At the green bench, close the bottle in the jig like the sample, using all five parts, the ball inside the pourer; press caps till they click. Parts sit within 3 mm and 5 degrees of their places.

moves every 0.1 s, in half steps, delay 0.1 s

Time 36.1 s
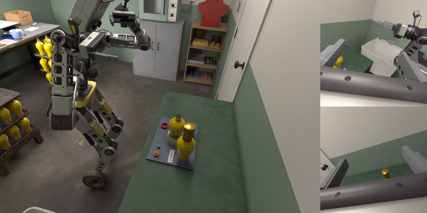C539 R472565402598507483482511402110e414625380 L464563477524507403403494476110e480614566

hold
B501500496
B504500486
B508500473
B511500461
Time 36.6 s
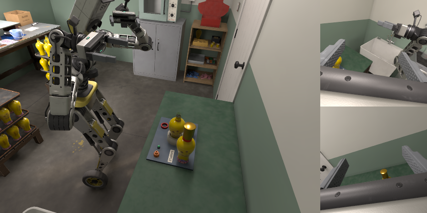C539 R469565399597507479478511403110e410625379 L464563474520507402402494480110e484614563

R500500498 B515499450
R498500498 L500500498 B517499440
B519499433
B520499429
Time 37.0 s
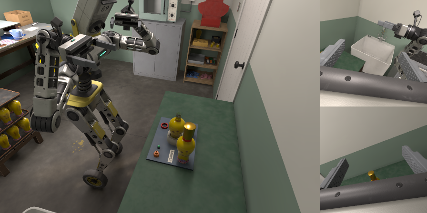C539 R455565386592507462461511408110e394626377 L464563461502507400400494498110e499614544

L498500500 B521498427
B521498427
B520499431
B518499437
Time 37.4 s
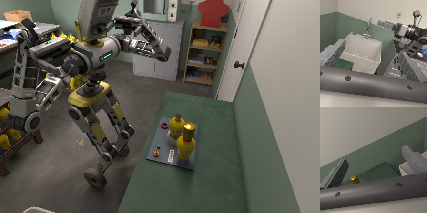C539 R436565373581507442442511419110e374626378 L461563444480507402402494520110e514614518

B516499444
B513499454
B510500466
B506500479
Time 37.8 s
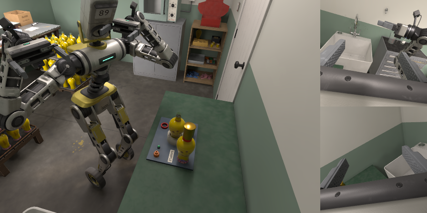C539 R422565367572507431431511429110e361626381 L457563434466507406406494534110e520614499

R502500502 B502500491
L500500502
hold
hold
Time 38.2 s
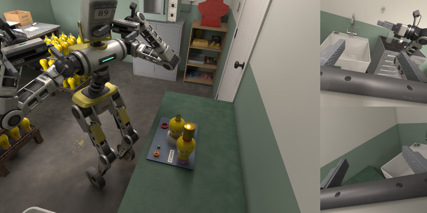C539 R420565367571507430430511430110e360626381 L456563433464507407407494535110e520614497

hold
hold
L513512501506496501493
L528528504515490501486
L542542507521486502500
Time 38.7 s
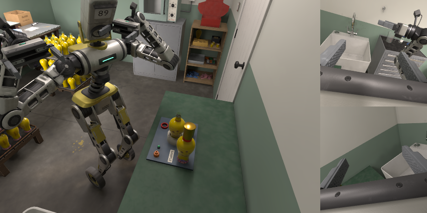C539 R420565366571507430430511430110e360626381 L457564433465509407406493534103e521614498

L551552508527482502493
L557554508529480502500
L557554508531480502492
L559556508531480504500
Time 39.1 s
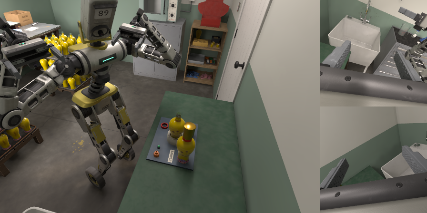C539 R420565366571507430430511430110e360626381 L470576435479529407403486518081e525615506

L559554508529480502493
L557552508529480502500
L557552510531480502493
L557552510531480502500
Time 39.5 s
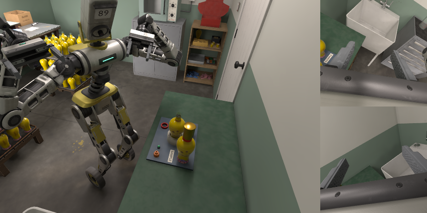C539 R420565366571507430430511430110e360626381 L483588437492549413402482499067e528614512

L555552511529480502500
L555552511529478502500
L552552512529478502500e507482525
L552550512529480502500e509472531
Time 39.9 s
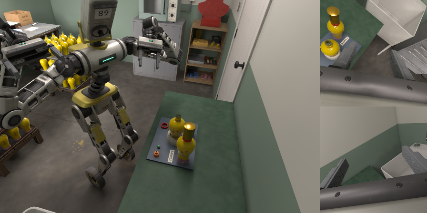C539 R420565366571507430430511430110e360626381 L495600439504568427404482479067e529613517

L552550514529480502500e509472531
L550552514529480502500e507476525
Re502498500 L550550514529478502500e505474522
L548550514527478502500e501472516
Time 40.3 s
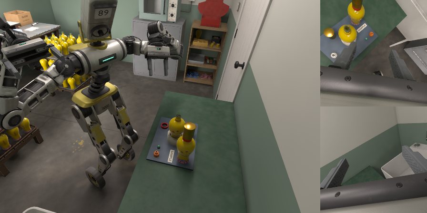C539 R420565366571507430430511430110e360626381 L505610442512581442408487463067e530609522

L548550514527480502500e501476512
L546550515529480502500e498476502
L544548515527480502500e498478502
L535544513519486502500e499490504
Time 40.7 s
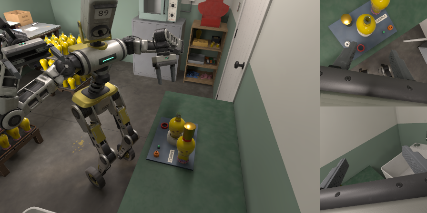C539 R420565366571507430430511430110e360626381 L517623445518593467417497445067e531602525

L528536508510492500500
L515520505
L504506501
L500500498500500500500
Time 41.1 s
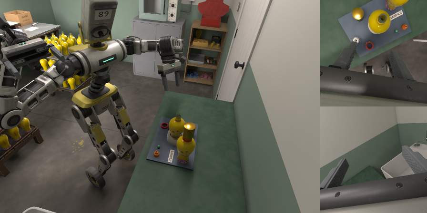C539 R420565366571507430430511430110e359625381 L522629447519595474420500440067e531603526

L500500498
L498502502
L485506517
L474516532
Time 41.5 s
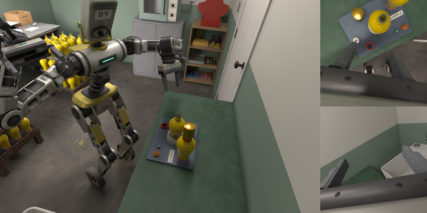C539 R420565366571507430430511430110e359625381 L522629448519595474420500440067e531603527

L475550534
L481584525
L488602513502502502500
L495606503
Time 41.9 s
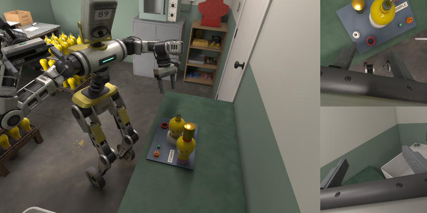C539 R420565366571507430430511430110e360625381 L517643454519595474420500440067e532612533

L498606500
L500606500500500502500
L500606498500502502500
L501606496
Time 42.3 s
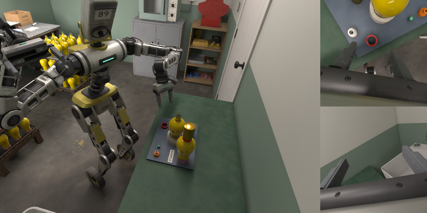C539 R420565366571507430430511430110e359625381 L516667454518595475419500441067e531624535

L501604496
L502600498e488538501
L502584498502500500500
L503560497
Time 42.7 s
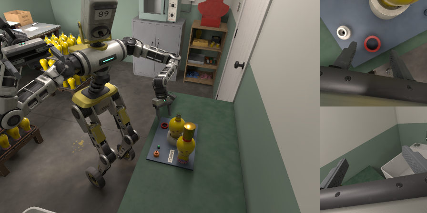C539 R420564366571507430430511430110e360626381 L516689453518595476419500441067e528632535

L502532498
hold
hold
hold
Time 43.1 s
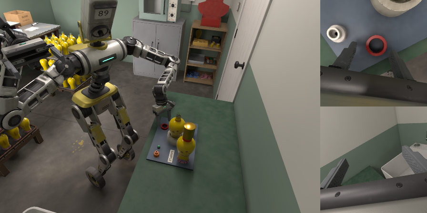C539 R420565366571507430430511430110e360626381 L517695453518595476419501441067e527634535

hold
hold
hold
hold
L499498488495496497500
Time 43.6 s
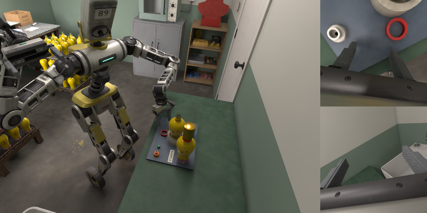C539 R420565366571507430430511430110e360626381 L517695453518595476419501441067e527634535

L497498474491490494500
L494500462487482488500
L495500456483478485500
L496504452483480485500
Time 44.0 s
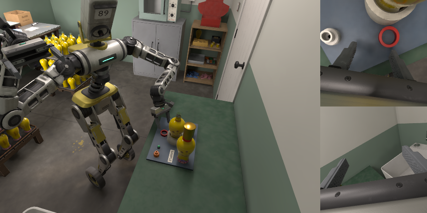C539 R420565366571507430430511430110e360626381 L516695445529591470427500432067e526638529

L498510453485482487500
L501520465
L504526479497498497500
L504518489
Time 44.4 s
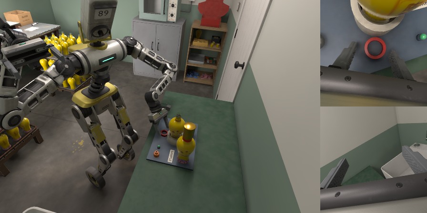C539 R420565366571507430430511430110e360626381 L516698438537587467433500426067e523641523

hold
hold
hold
L500500500500500500460
L500500500500500500460
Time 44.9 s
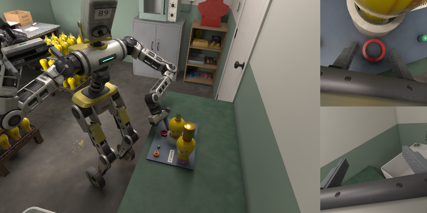C539 R420565366571507430430511430110e360626381 L516700437537587466432500426067e522642522

L500500500500500500460
L500500500500500500490
L499490504500500500490
L500472510500502500490
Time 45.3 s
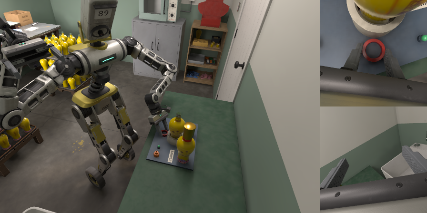C539 R420565366571507430430511430110e360626381 L516699437537587466432500426043e523642522

L505450522500504500500
L513432530500506500500
L520420535500508502500e525450542
L525416533500508502500e524446544
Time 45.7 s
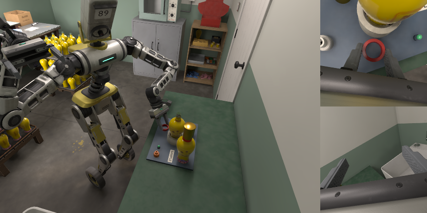C539 R420565366571507430430511430110e360626381 L517689441536586465430500428043e525638527

L531416528500510500500e517450541
L533416522500510500500e514452536
L535414511500510500500
L536414498502510500500
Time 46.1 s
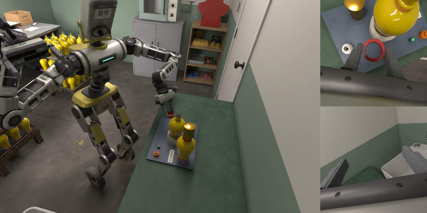C539 R420565366571507430430511430110e360626381 L525668448533587462425499434043e530624538

L535418480502510500500
L530424459500510500500
L522438438498508500500
L510460422500508500500
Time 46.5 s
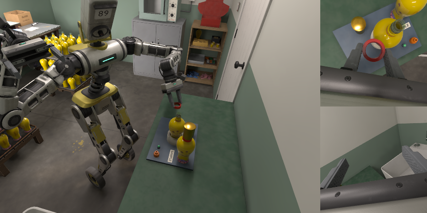C539 R420565366571507430430511430110e360626381 L531652443530587460420500440043e531617534

L501484426500506498500
L494506444
L495512468498502500500
L498508488
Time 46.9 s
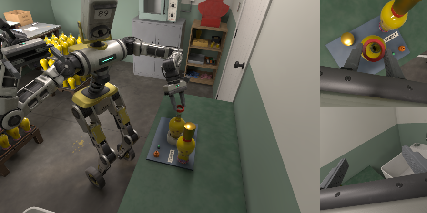C539 R420565366571507430430511430110e360626381 L532648428528587459418500443043e530615519

hold
hold
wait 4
L500502500
hold
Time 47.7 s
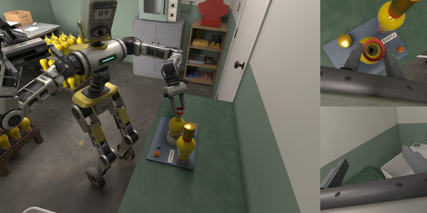C539 R420565366571507430430511430110e360626381 L532649427527587458417499444043e530616519

hold
hold
L500512500
L498524500
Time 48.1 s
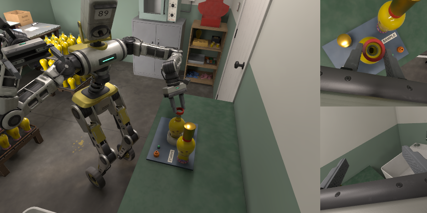C539 R420565366571507430430511430110e360626381 L532649427528587458417499444043e530616519

L498534500
L500536500
L502536500
L502532500
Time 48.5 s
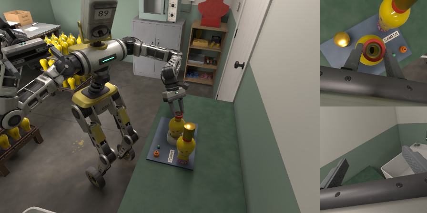C539 R420565366571507430430511430110e360626381 L531657427527587458417499444043e529620520

L500526500
L500520500
L500510502
hold
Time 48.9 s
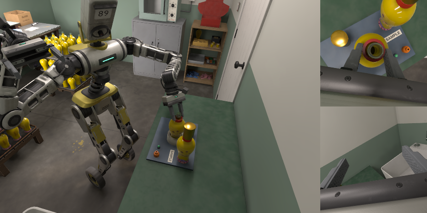C539 R420565366571507430430511430110e360626381 L532662427528587458417499444043e529622520

hold
L500502500500500500518
hold
L500500500
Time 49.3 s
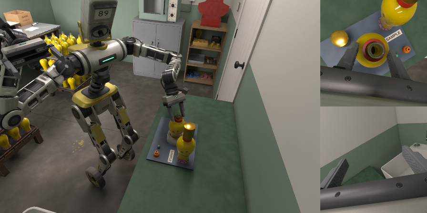C539 R420565366571507430430511430110e360626381 L531662427528587458417499444061e529622521

hold
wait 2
L489492515
L481488535
L484496559
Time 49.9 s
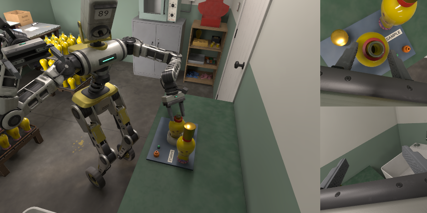C539 R420565366571507430430511430110e360626381 L530661429528587458417499444061e530622524

L493512575500500500483e507500570
L504534577502496502500e503504573
L513554573507492505500
L518570568512488510500
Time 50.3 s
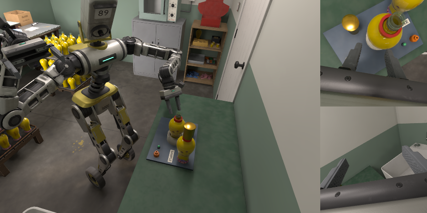C539 R420565367571507430430511430110e360626381 L529665445528587460419499442044e530623539

L520574563515482513500
L519578553517480513500
L517578543517482511500
L512568526512486508500
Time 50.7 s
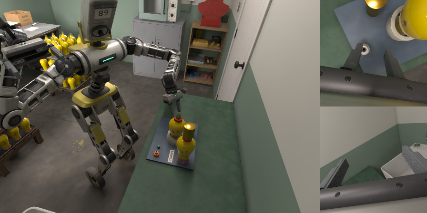C539 R420565367571507430430511430110e360626381 L533680457525593472426499433044e529627544

L506550511505492505500
L503526503
hold
hold
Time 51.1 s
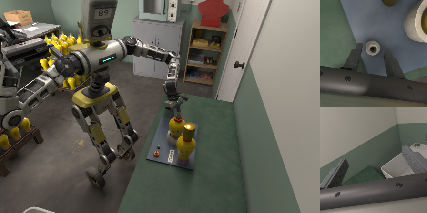C539 R420565366571507430430511430110e360626381 L535691461522595478430500428044e528631544

hold
hold
hold
L500498498
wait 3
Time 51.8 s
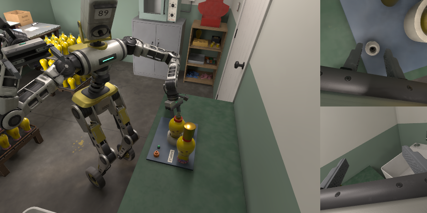C539 R420565366571507430430511430110e360626381 L535691461522595478430500428044e528631544

L500510500
L500520498
L500522498
L502518500
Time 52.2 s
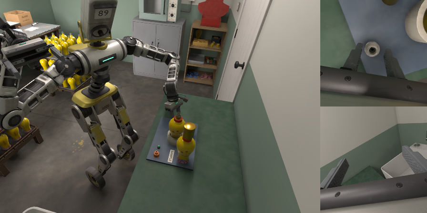C539 R420565366571507430430511430110e360626381 L535694460522595478430500428044e528632544

L502510500
hold
L500500500
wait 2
L500500500502500500460
L500500500502500500460
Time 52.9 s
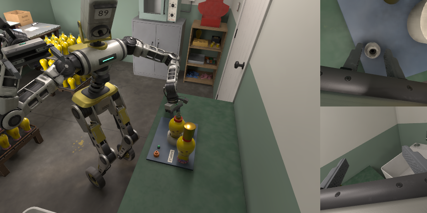C539 R420565366571507430430511430110e360626381 L535696460522595478430500428044e527633543

L500500500500500500461
L500500500
L500488498
L497464497500502500500
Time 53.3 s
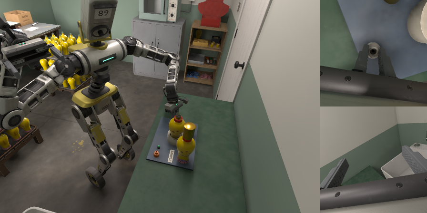C539 R420565366571507430430511430110e360626381 L535695460522595479430500428020e528633543

L496436491500504500500
L496416480500506500500e513460485
L496404470500508500500
L494400464500510500500
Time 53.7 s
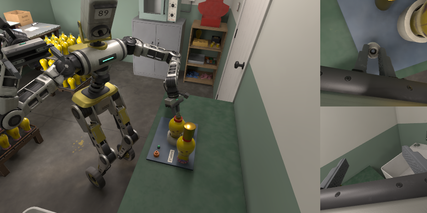C539 R420565366571507430430511430110e360626381 L534680457522595478428500431020e530625540

L496402460500510500500
L497406456500510500500
L495408448500510500500
L496412442500510500500
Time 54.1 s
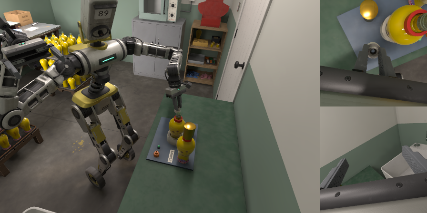C539 R420565366571507430430511430110e360626381 L533658448520595476423500437020e531616530

L496422433500510500500
L496436423500510500500
L497464427
L496502444500504500500
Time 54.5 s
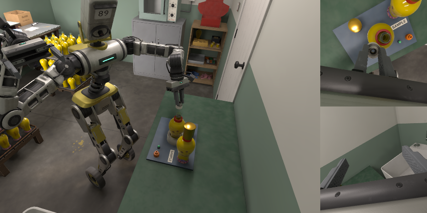C539 R420565366571507430430511430110e360626381 L532644434518595475418500442020e529610517

L499520467
L499512488
hold
hold
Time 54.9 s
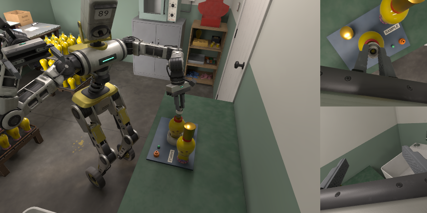C539 R420565366571507430430511430110e360626381 L532645426517595475417500444020e527610510

hold
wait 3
L500502502
hold
hold
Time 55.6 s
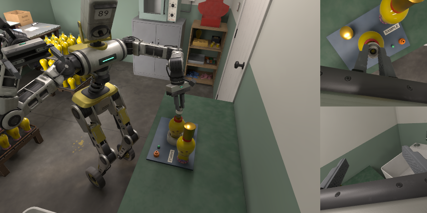C539 R420565366571507430430511430110e360626381 L532645426517595475417500444020e527610510

hold
L502504500
L502506500
L500510500
L500510500
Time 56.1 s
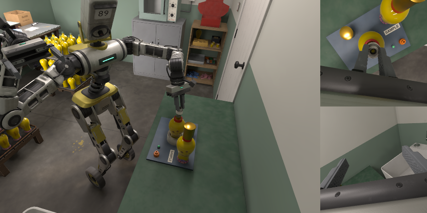C539 R420565366571507430430511430110e360626381 L532646426517595475417500444020e527610510

L500512500
L500512500
L500516502
L500516500
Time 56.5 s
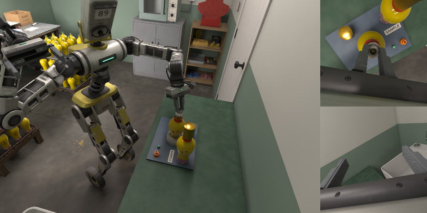C539 R420565366571507430430511430110e360626381 L532649426517595475417500444020e527612511

L500516500
L500518500
L502526500
L502534500
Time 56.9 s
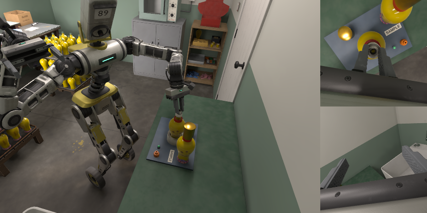C539 R420564367571507430430511430110e360626381 L532650426518595474417500444020e527613511

L502540500502500502500
L502544500
L502548500
L504550499
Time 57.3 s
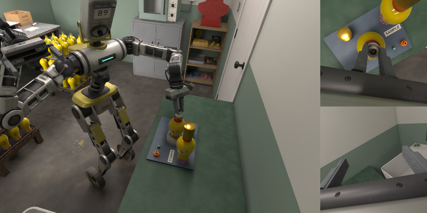C539 R420565367571507430430511430110e360626381 L532651426519594472417500444021e527613511

hold
hold
hold
L502524502
L500506502505500503517
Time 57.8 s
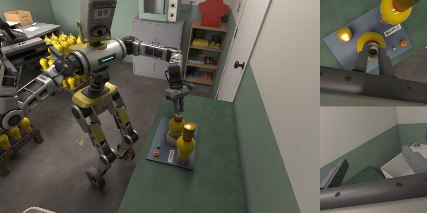C539 R420565367571507430430511430110e360626381 L532651426519594473417500444020e527613511

L500502502
hold
hold
hold
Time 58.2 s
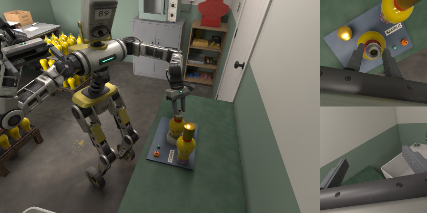C539 R420565366571507430430511430110e360625381 L532651426518595474417500444037e527613511

L500498500
hold
hold
hold
L484496514
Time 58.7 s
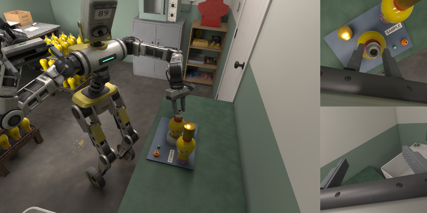C539 R420565366571507430430511430110e360625381 L532651426518595474417500444037e527613511

L467496527500502500500
L445510528500506498500
L426528518498508498487
L425548493498510500500
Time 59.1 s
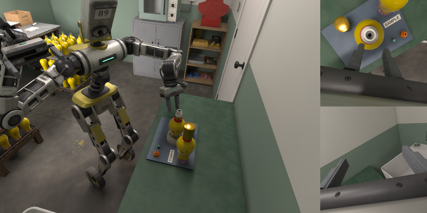C539 R420565366571507430430511430110e360626381 L520653431518595473415500447029e528615515

L435562473498510500500
L447572460498512500500
L461576453498512498500
L477580448498510498500
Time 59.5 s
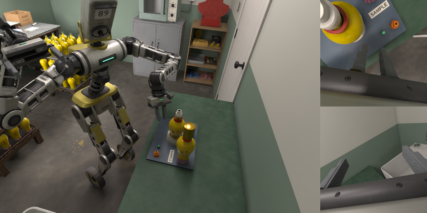C539 R420565366571507430430511430110e360625381 L508668423516594470411500454024e525623507

L487582448498510498500
L498584453498510498500
L506580460498510498500
L508568470
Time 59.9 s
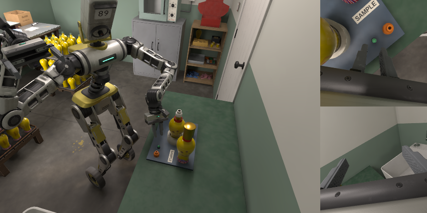C539 R420565366571507430430511430110e360625381 L507687413514594468408500461024e519631500

L508550482498504500500
L507526492498502500500
hold
L500500500
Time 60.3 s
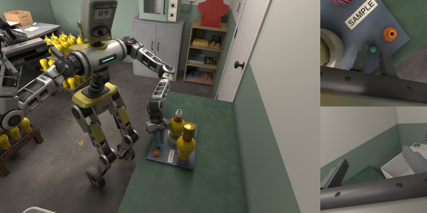C539 R420565366571507430430511430110e360626381 L508694411513593467407500463024e517634499

hold
L500502500
L500510498
L501520496
L501522496
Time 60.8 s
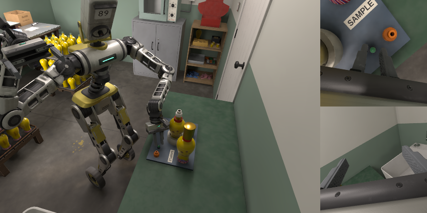C539 R420565366571507430430511430110e360626381 L508695410513593467407500463024e516635499

L501518496
L500510498
L500504500
hold
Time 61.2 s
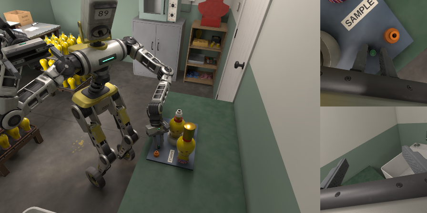C539 R420565366571507430430511430110e360626381 L508698410514593467407500463024e515636498

hold
L500500500500500500484
hold
hold
hold
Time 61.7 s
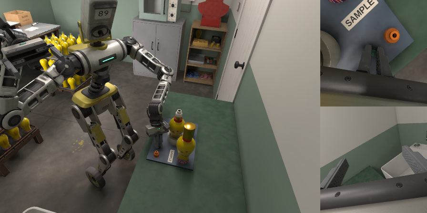C539 R420565366571507430430511430110e360626381 L508698410514593467407500463011e515636498

L500486502500498500500
L499464504
L501436506500494500500
L504412507500490500500
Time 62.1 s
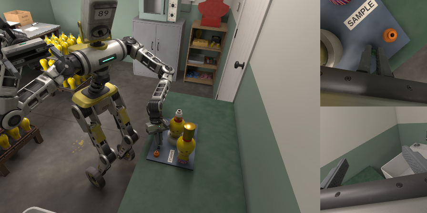C539 R420565366571507430430511430110e360626381 L508691410514593467408500460011e517633499

L506398509500488500500
L510396510500488500500
L517398513500486500500
L524398515500486500500
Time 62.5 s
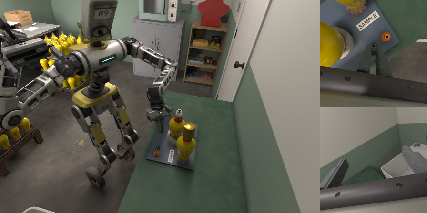C539 R420565366571507430430511430110e360626381 L510670412517593468412500453011e520625499

L531402522500486500500
L543408528500488500500
L556422533502492500500
L570442540
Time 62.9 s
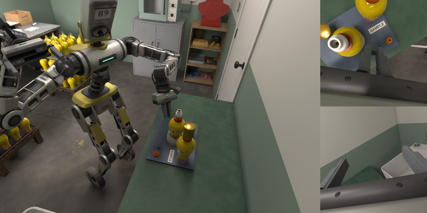C539 R420565366571507430430511430110e360626381 L520647419521593470417500444011e524612504

L568468541
L552498532
L530512518
L514508507500500500500
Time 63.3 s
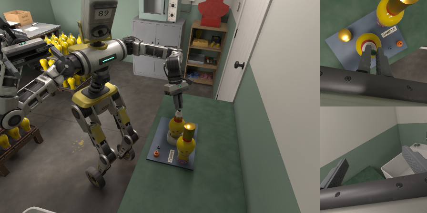C539 R420565366571507430430511430110e360626381 L532645426520593470417500444011e528611512

hold
hold
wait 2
L498506500
L498508498
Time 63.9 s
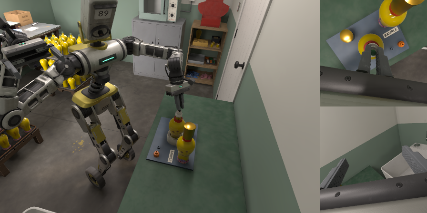C539 R420565366571507430430511430110e360626381 L532645426520593470417500444011e528612512

L500510498
L500510500
L500508500
L500504500
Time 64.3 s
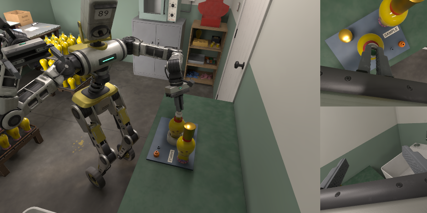C539 R420565366571507430430511430110e360626381 L532647426520593470417500444011e528613512

L500502500
hold
hold
L500500500500500500513
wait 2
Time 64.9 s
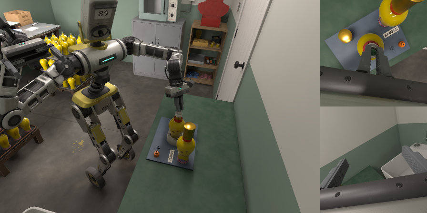C539 R420565366571507430430511430110e360626381 L532647426521593470417500444024e528613512

hold
hold
hold
L487486488500502500513
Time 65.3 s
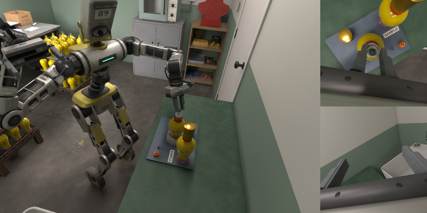C539 R420565366571507430430511430110e360626381 L532647426520593470417500444024e528613512

L470476474
L449486454500506500500
L436508438500510500500
L436538438498512498500
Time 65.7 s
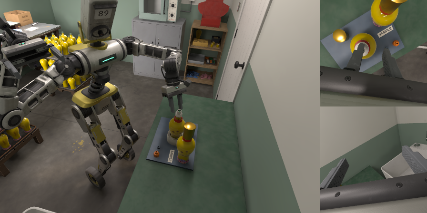C539 R420565366571507430430511430110e360626381 L524645418519593470415500447037e524611502

L444564447498514498500
L454582457498514500500
L462590463498514500500
L467594468498512500500
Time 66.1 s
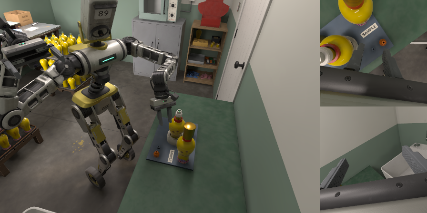C539 R420565366571507430430511430110e360626381 L512660407516593467410500456037e518619494

L471596471498512500500
L478598474500512498500
L485596477500510498500
L490578482498508500500
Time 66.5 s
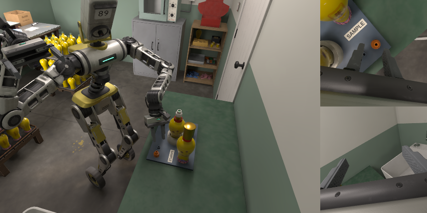C539 R420565366571507430430511430110e360626381 L506681401514593465407500464037e512629490

L496558489
L499530494
hold
hold
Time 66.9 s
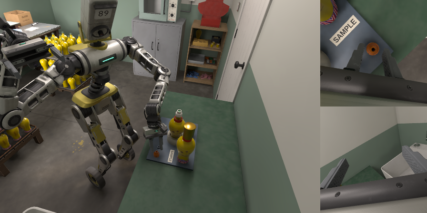C539 R420565366571507430430511430110e360626381 L505692398513592464406500467037e510633489

L500500502
hold
L500508500
L502516498
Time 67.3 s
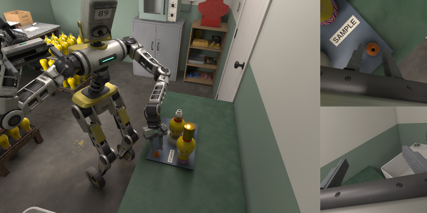C539 R420565366571507430430511430110e360626381 L505692398513592464406500467037e510633489

L501518496
L502514498
L500508498500502500500
hold
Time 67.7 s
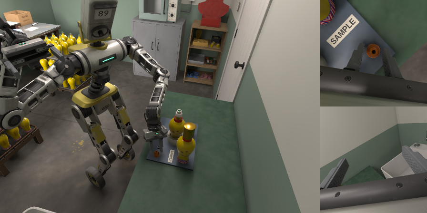C539 R420565366571507430430511430110e360626381 L505696398512592464406500467037e509635488

hold
hold
hold
L500500500500500500463
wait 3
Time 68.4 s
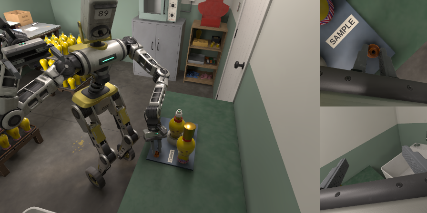C539 R420565366571507430430511430110e360626381 L505696398512592464405500467015e509635488

hold
hold
L501488504
L502468508500498500500
L507446513500496500500
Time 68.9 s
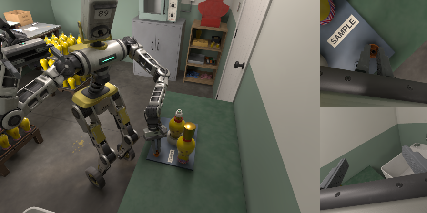C539 R420565366571507430430511430110e360626381 L505692399513592464406500467015e510633489

L512426520500492500500
L517412523500490500500
L522408526500490500500
L527410529502490500500
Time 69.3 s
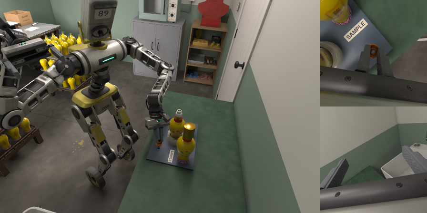C539 R420565366571507430430511430110e360626381 L508677403515592464408500461015e515627492

L529412531502488500500
L531414532500488500500
L534416534500488500500
L537418537500488502500
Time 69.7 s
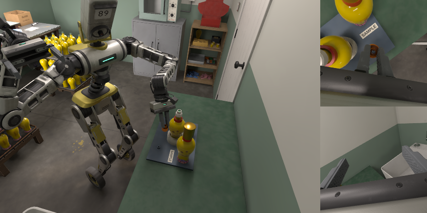C539 R420565366571507430430511430110e360626381 L516654411519592466412500452015e522616499

L541422540500488502500
L548432545502490500500
L554444552502492500500
L549470547500492500500
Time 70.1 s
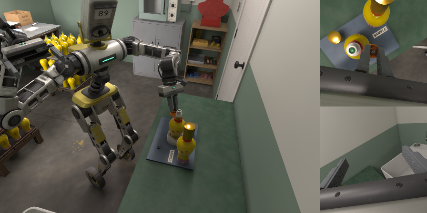C539 R420565366571507430430511430110e360626381 L526639421521593468416500446015e526608507

L536504535
L521518520
hold
hold
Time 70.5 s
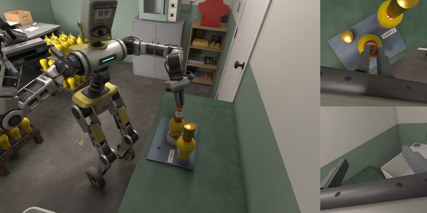C539 R420565366571507430430511430110e360626381 L532640426521592468417500444015e528609512

hold
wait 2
L502504500
L502508500
L502510500
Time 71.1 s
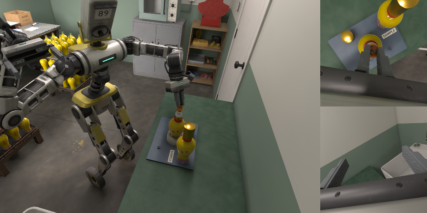C539 R420565366571507430430511430110e360626381 L532641426521593469417500444015e528610512

L500512500
L500512500
L500512500
L500514500
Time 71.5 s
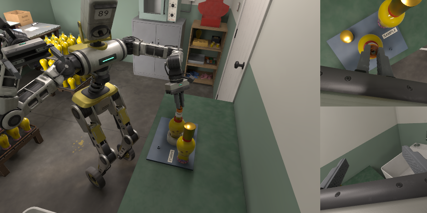C539 R420565366571507430430511430110e360626381 L532643426521593469417500444015e528611513

L500516500
L500518500
L500518500
L502526500
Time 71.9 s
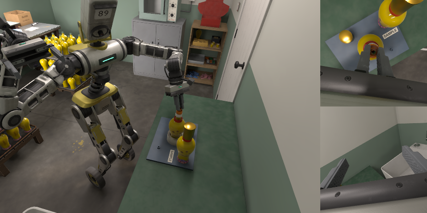C539 R420565367571507430430511430110e360626381 L532646426522592468417500444015e528612513

L502532500
L502540500
L502546500
L502550500
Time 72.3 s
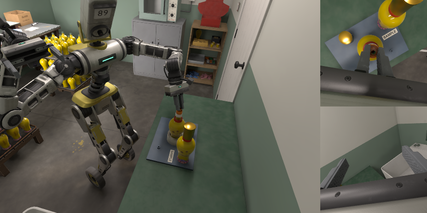C539 R420564367571507430430511430110e360626381 L532646426523591466417500444015e528613514

L502550500
L502548500
hold
hold
L502526502
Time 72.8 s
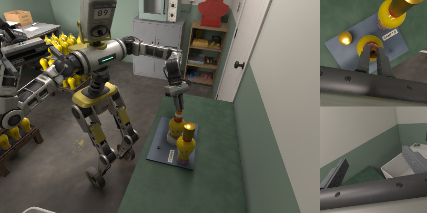C539 R419565367571507430430511430110e360626381 L532646426523591466417500444015e528613514

L500506502507500505517
L500500502
hold
hold
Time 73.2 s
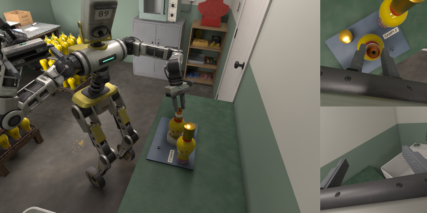C539 R420565366571507430430511430110e360625381 L532647426521592469417500444032e528613513

hold
hold
L492498520500504500540
L484500542500508500540
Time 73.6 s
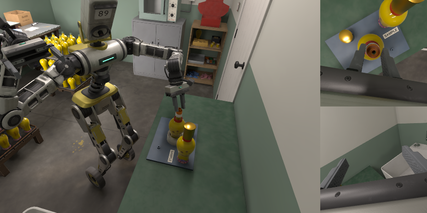C539 R420565366571507430430511430110e360625381 L531646428521592468417500445037e529613515

L485512566500514500536
L495526581500520500500
L513542581502524500500
L531554569502526502500
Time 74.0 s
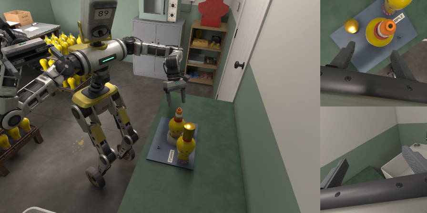C539 R420565366571507430430511430110e360626381 L530650442518592466411500455073e531615527

L547562547500528502500e496522568
L560566522500530500500e496518538
L566566494502528500500
L567562469502526500500
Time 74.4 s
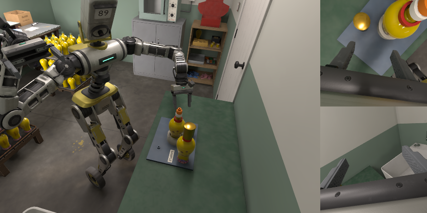C539 R420565367571507430430511430110e360626381 L543666450508593464403500478073e531622541

L559556451500526500500
L547556443500522500500
L531550453500516500500
L514542468
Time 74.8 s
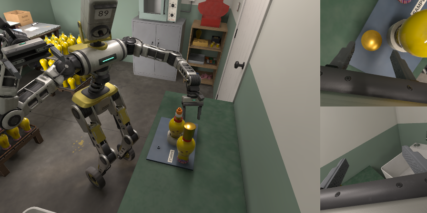C539 R420565366571507430430511430110e360625381 L554678439502593463400499494073e529626528

L505522483500502498500
L501506494
hold
hold
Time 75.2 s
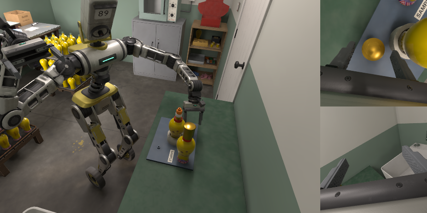C539 R420565366571507430430511430110e360625381 L554681437502593463400500495073e529628525

L499518496
L499534494
L498536492
L501528494
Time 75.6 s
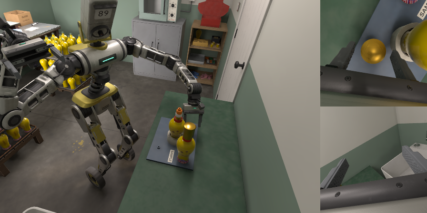C539 R420565366571507430430511430110e360626381 L554686436502593463400500495073e528630524

L501518496
hold
hold
hold
L500500500500502500460
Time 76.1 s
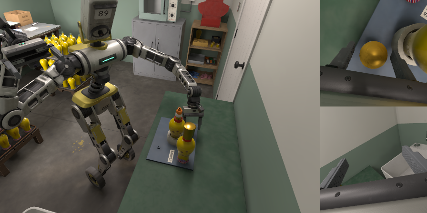C539 R420565366571507430430511430110e360626381 L554689435502593463400500495073e527631523

L500500500500502500460
L500500500500500500460
L500500500500498500490
L500488502500498500490
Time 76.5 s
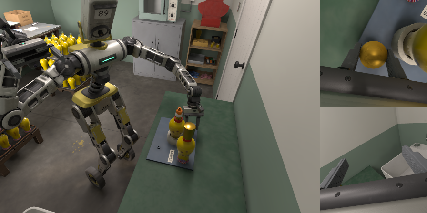C539 R420565366571507430430511430110e360626381 L554689435502593463400500495049e527631523

L499468504500496500490
L499442504500492500500
L499420504500486500500
L498406500500482500500
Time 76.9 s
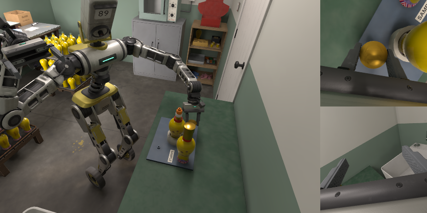C539 R420565366571507430430511430110e360626381 L554677436504593463401500489049e529626525

L494402499500478500500
L491402498500476500500
L489404496500476502500
L484404491500476502500
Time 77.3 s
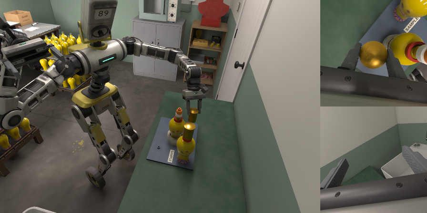C539 R420565366571507430430511430110e360626381 L552655436511593464404500471049e531616525

L477406488500476500500
L470410486500478500500
L463414481500478500500
L449428474502478500500
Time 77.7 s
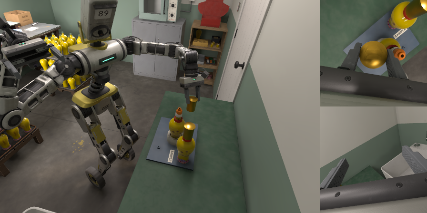C539 R420565366571507430430511430110e360626381 L547637433516593466410500456049e530609521

L435446465502480500500
L438474466500486500500
L456506477500492500500
L475518487
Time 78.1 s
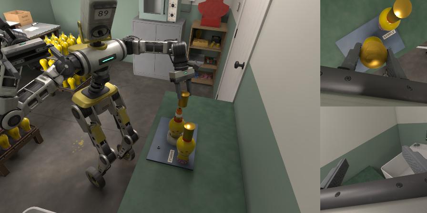C539 R420565366571507430430511430110e360626381 L534628427521593469416501445049e527601512

hold
L498502498498500500500
hold
hold
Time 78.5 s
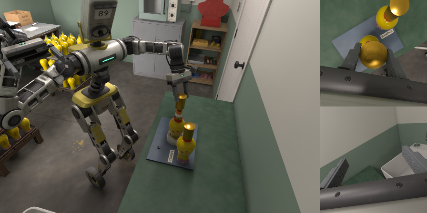C539 R420565366571507430430511430110e360626381 L532630425521593469417500444049e527602510

hold
L502510500
L502524500
L502532500
L500536500
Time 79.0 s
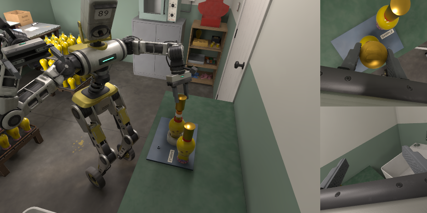C539 R420565366571507430430511430110e360626381 L532633425521593469417500444049e527605511

L500538500
L500538500
L500534500
L498532500
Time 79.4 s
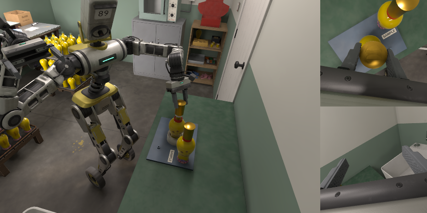C539 R420565366571507430430511430110e360626381 L532642425521593469417500444049e528609512

L500526500
L500522500
L500518500
L500516500
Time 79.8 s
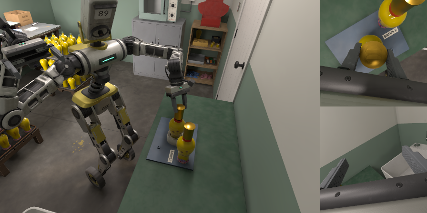C539 R420565366571507430430511430110e360626381 L532647425521593469417500444049e528611513

L500520500
L502526500
L502532500
L502536500
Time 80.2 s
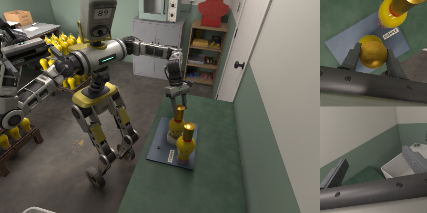C539 R420565367571507430430511430110e360626381 L532647425522592468417500444049e528611513

L502540498
L502542500
L502544500
hold
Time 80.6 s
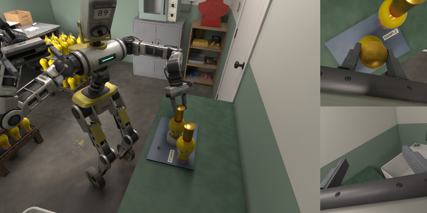C539 R420565367571507430430511430110e360626381 L532647425523592467417501444049e528612513

hold
L500522500
L500504502505500505518
L500500502
L500498500
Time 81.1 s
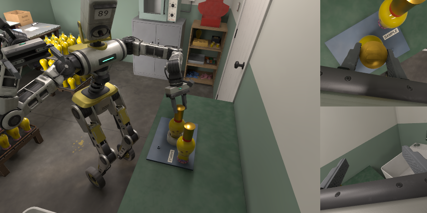C539 R420565366571507430430511430110e360626381 L533648425521593469417500444067e528611513

hold
L498496500
L497480505
L492462512
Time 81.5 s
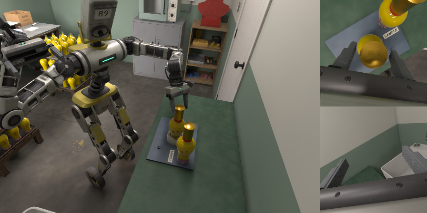C539 R420565366571507430430511430110e360625381 L532647426521593469417500444067e528610513

L480446529
L469442545
L461448557
L458460562
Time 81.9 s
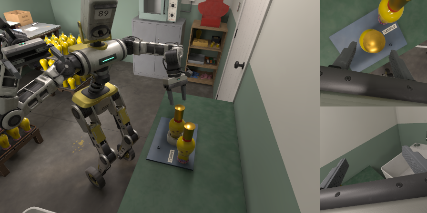C539 R420565366571507430430511430110e360626381 L527635433521593469417500444067e530605519

L463474555
L472488541
L486496521
hold
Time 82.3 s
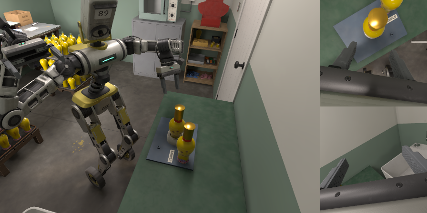C539 R420565366571507430430511430110e360626381 L520630444521593469417500444067e531604525

L500500500
hold
hold
hold
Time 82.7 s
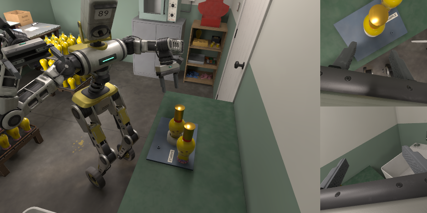C539 R420565366571507430430511430110e360626381 L520630444521593469417500444067e531604525

hold
hold
hold
hold
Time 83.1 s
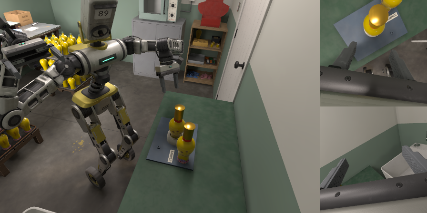C539 R420565366571507430430511430110e360626381 L520630444521593469417500444067e531604525

hold
hold
hold
hold
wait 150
done
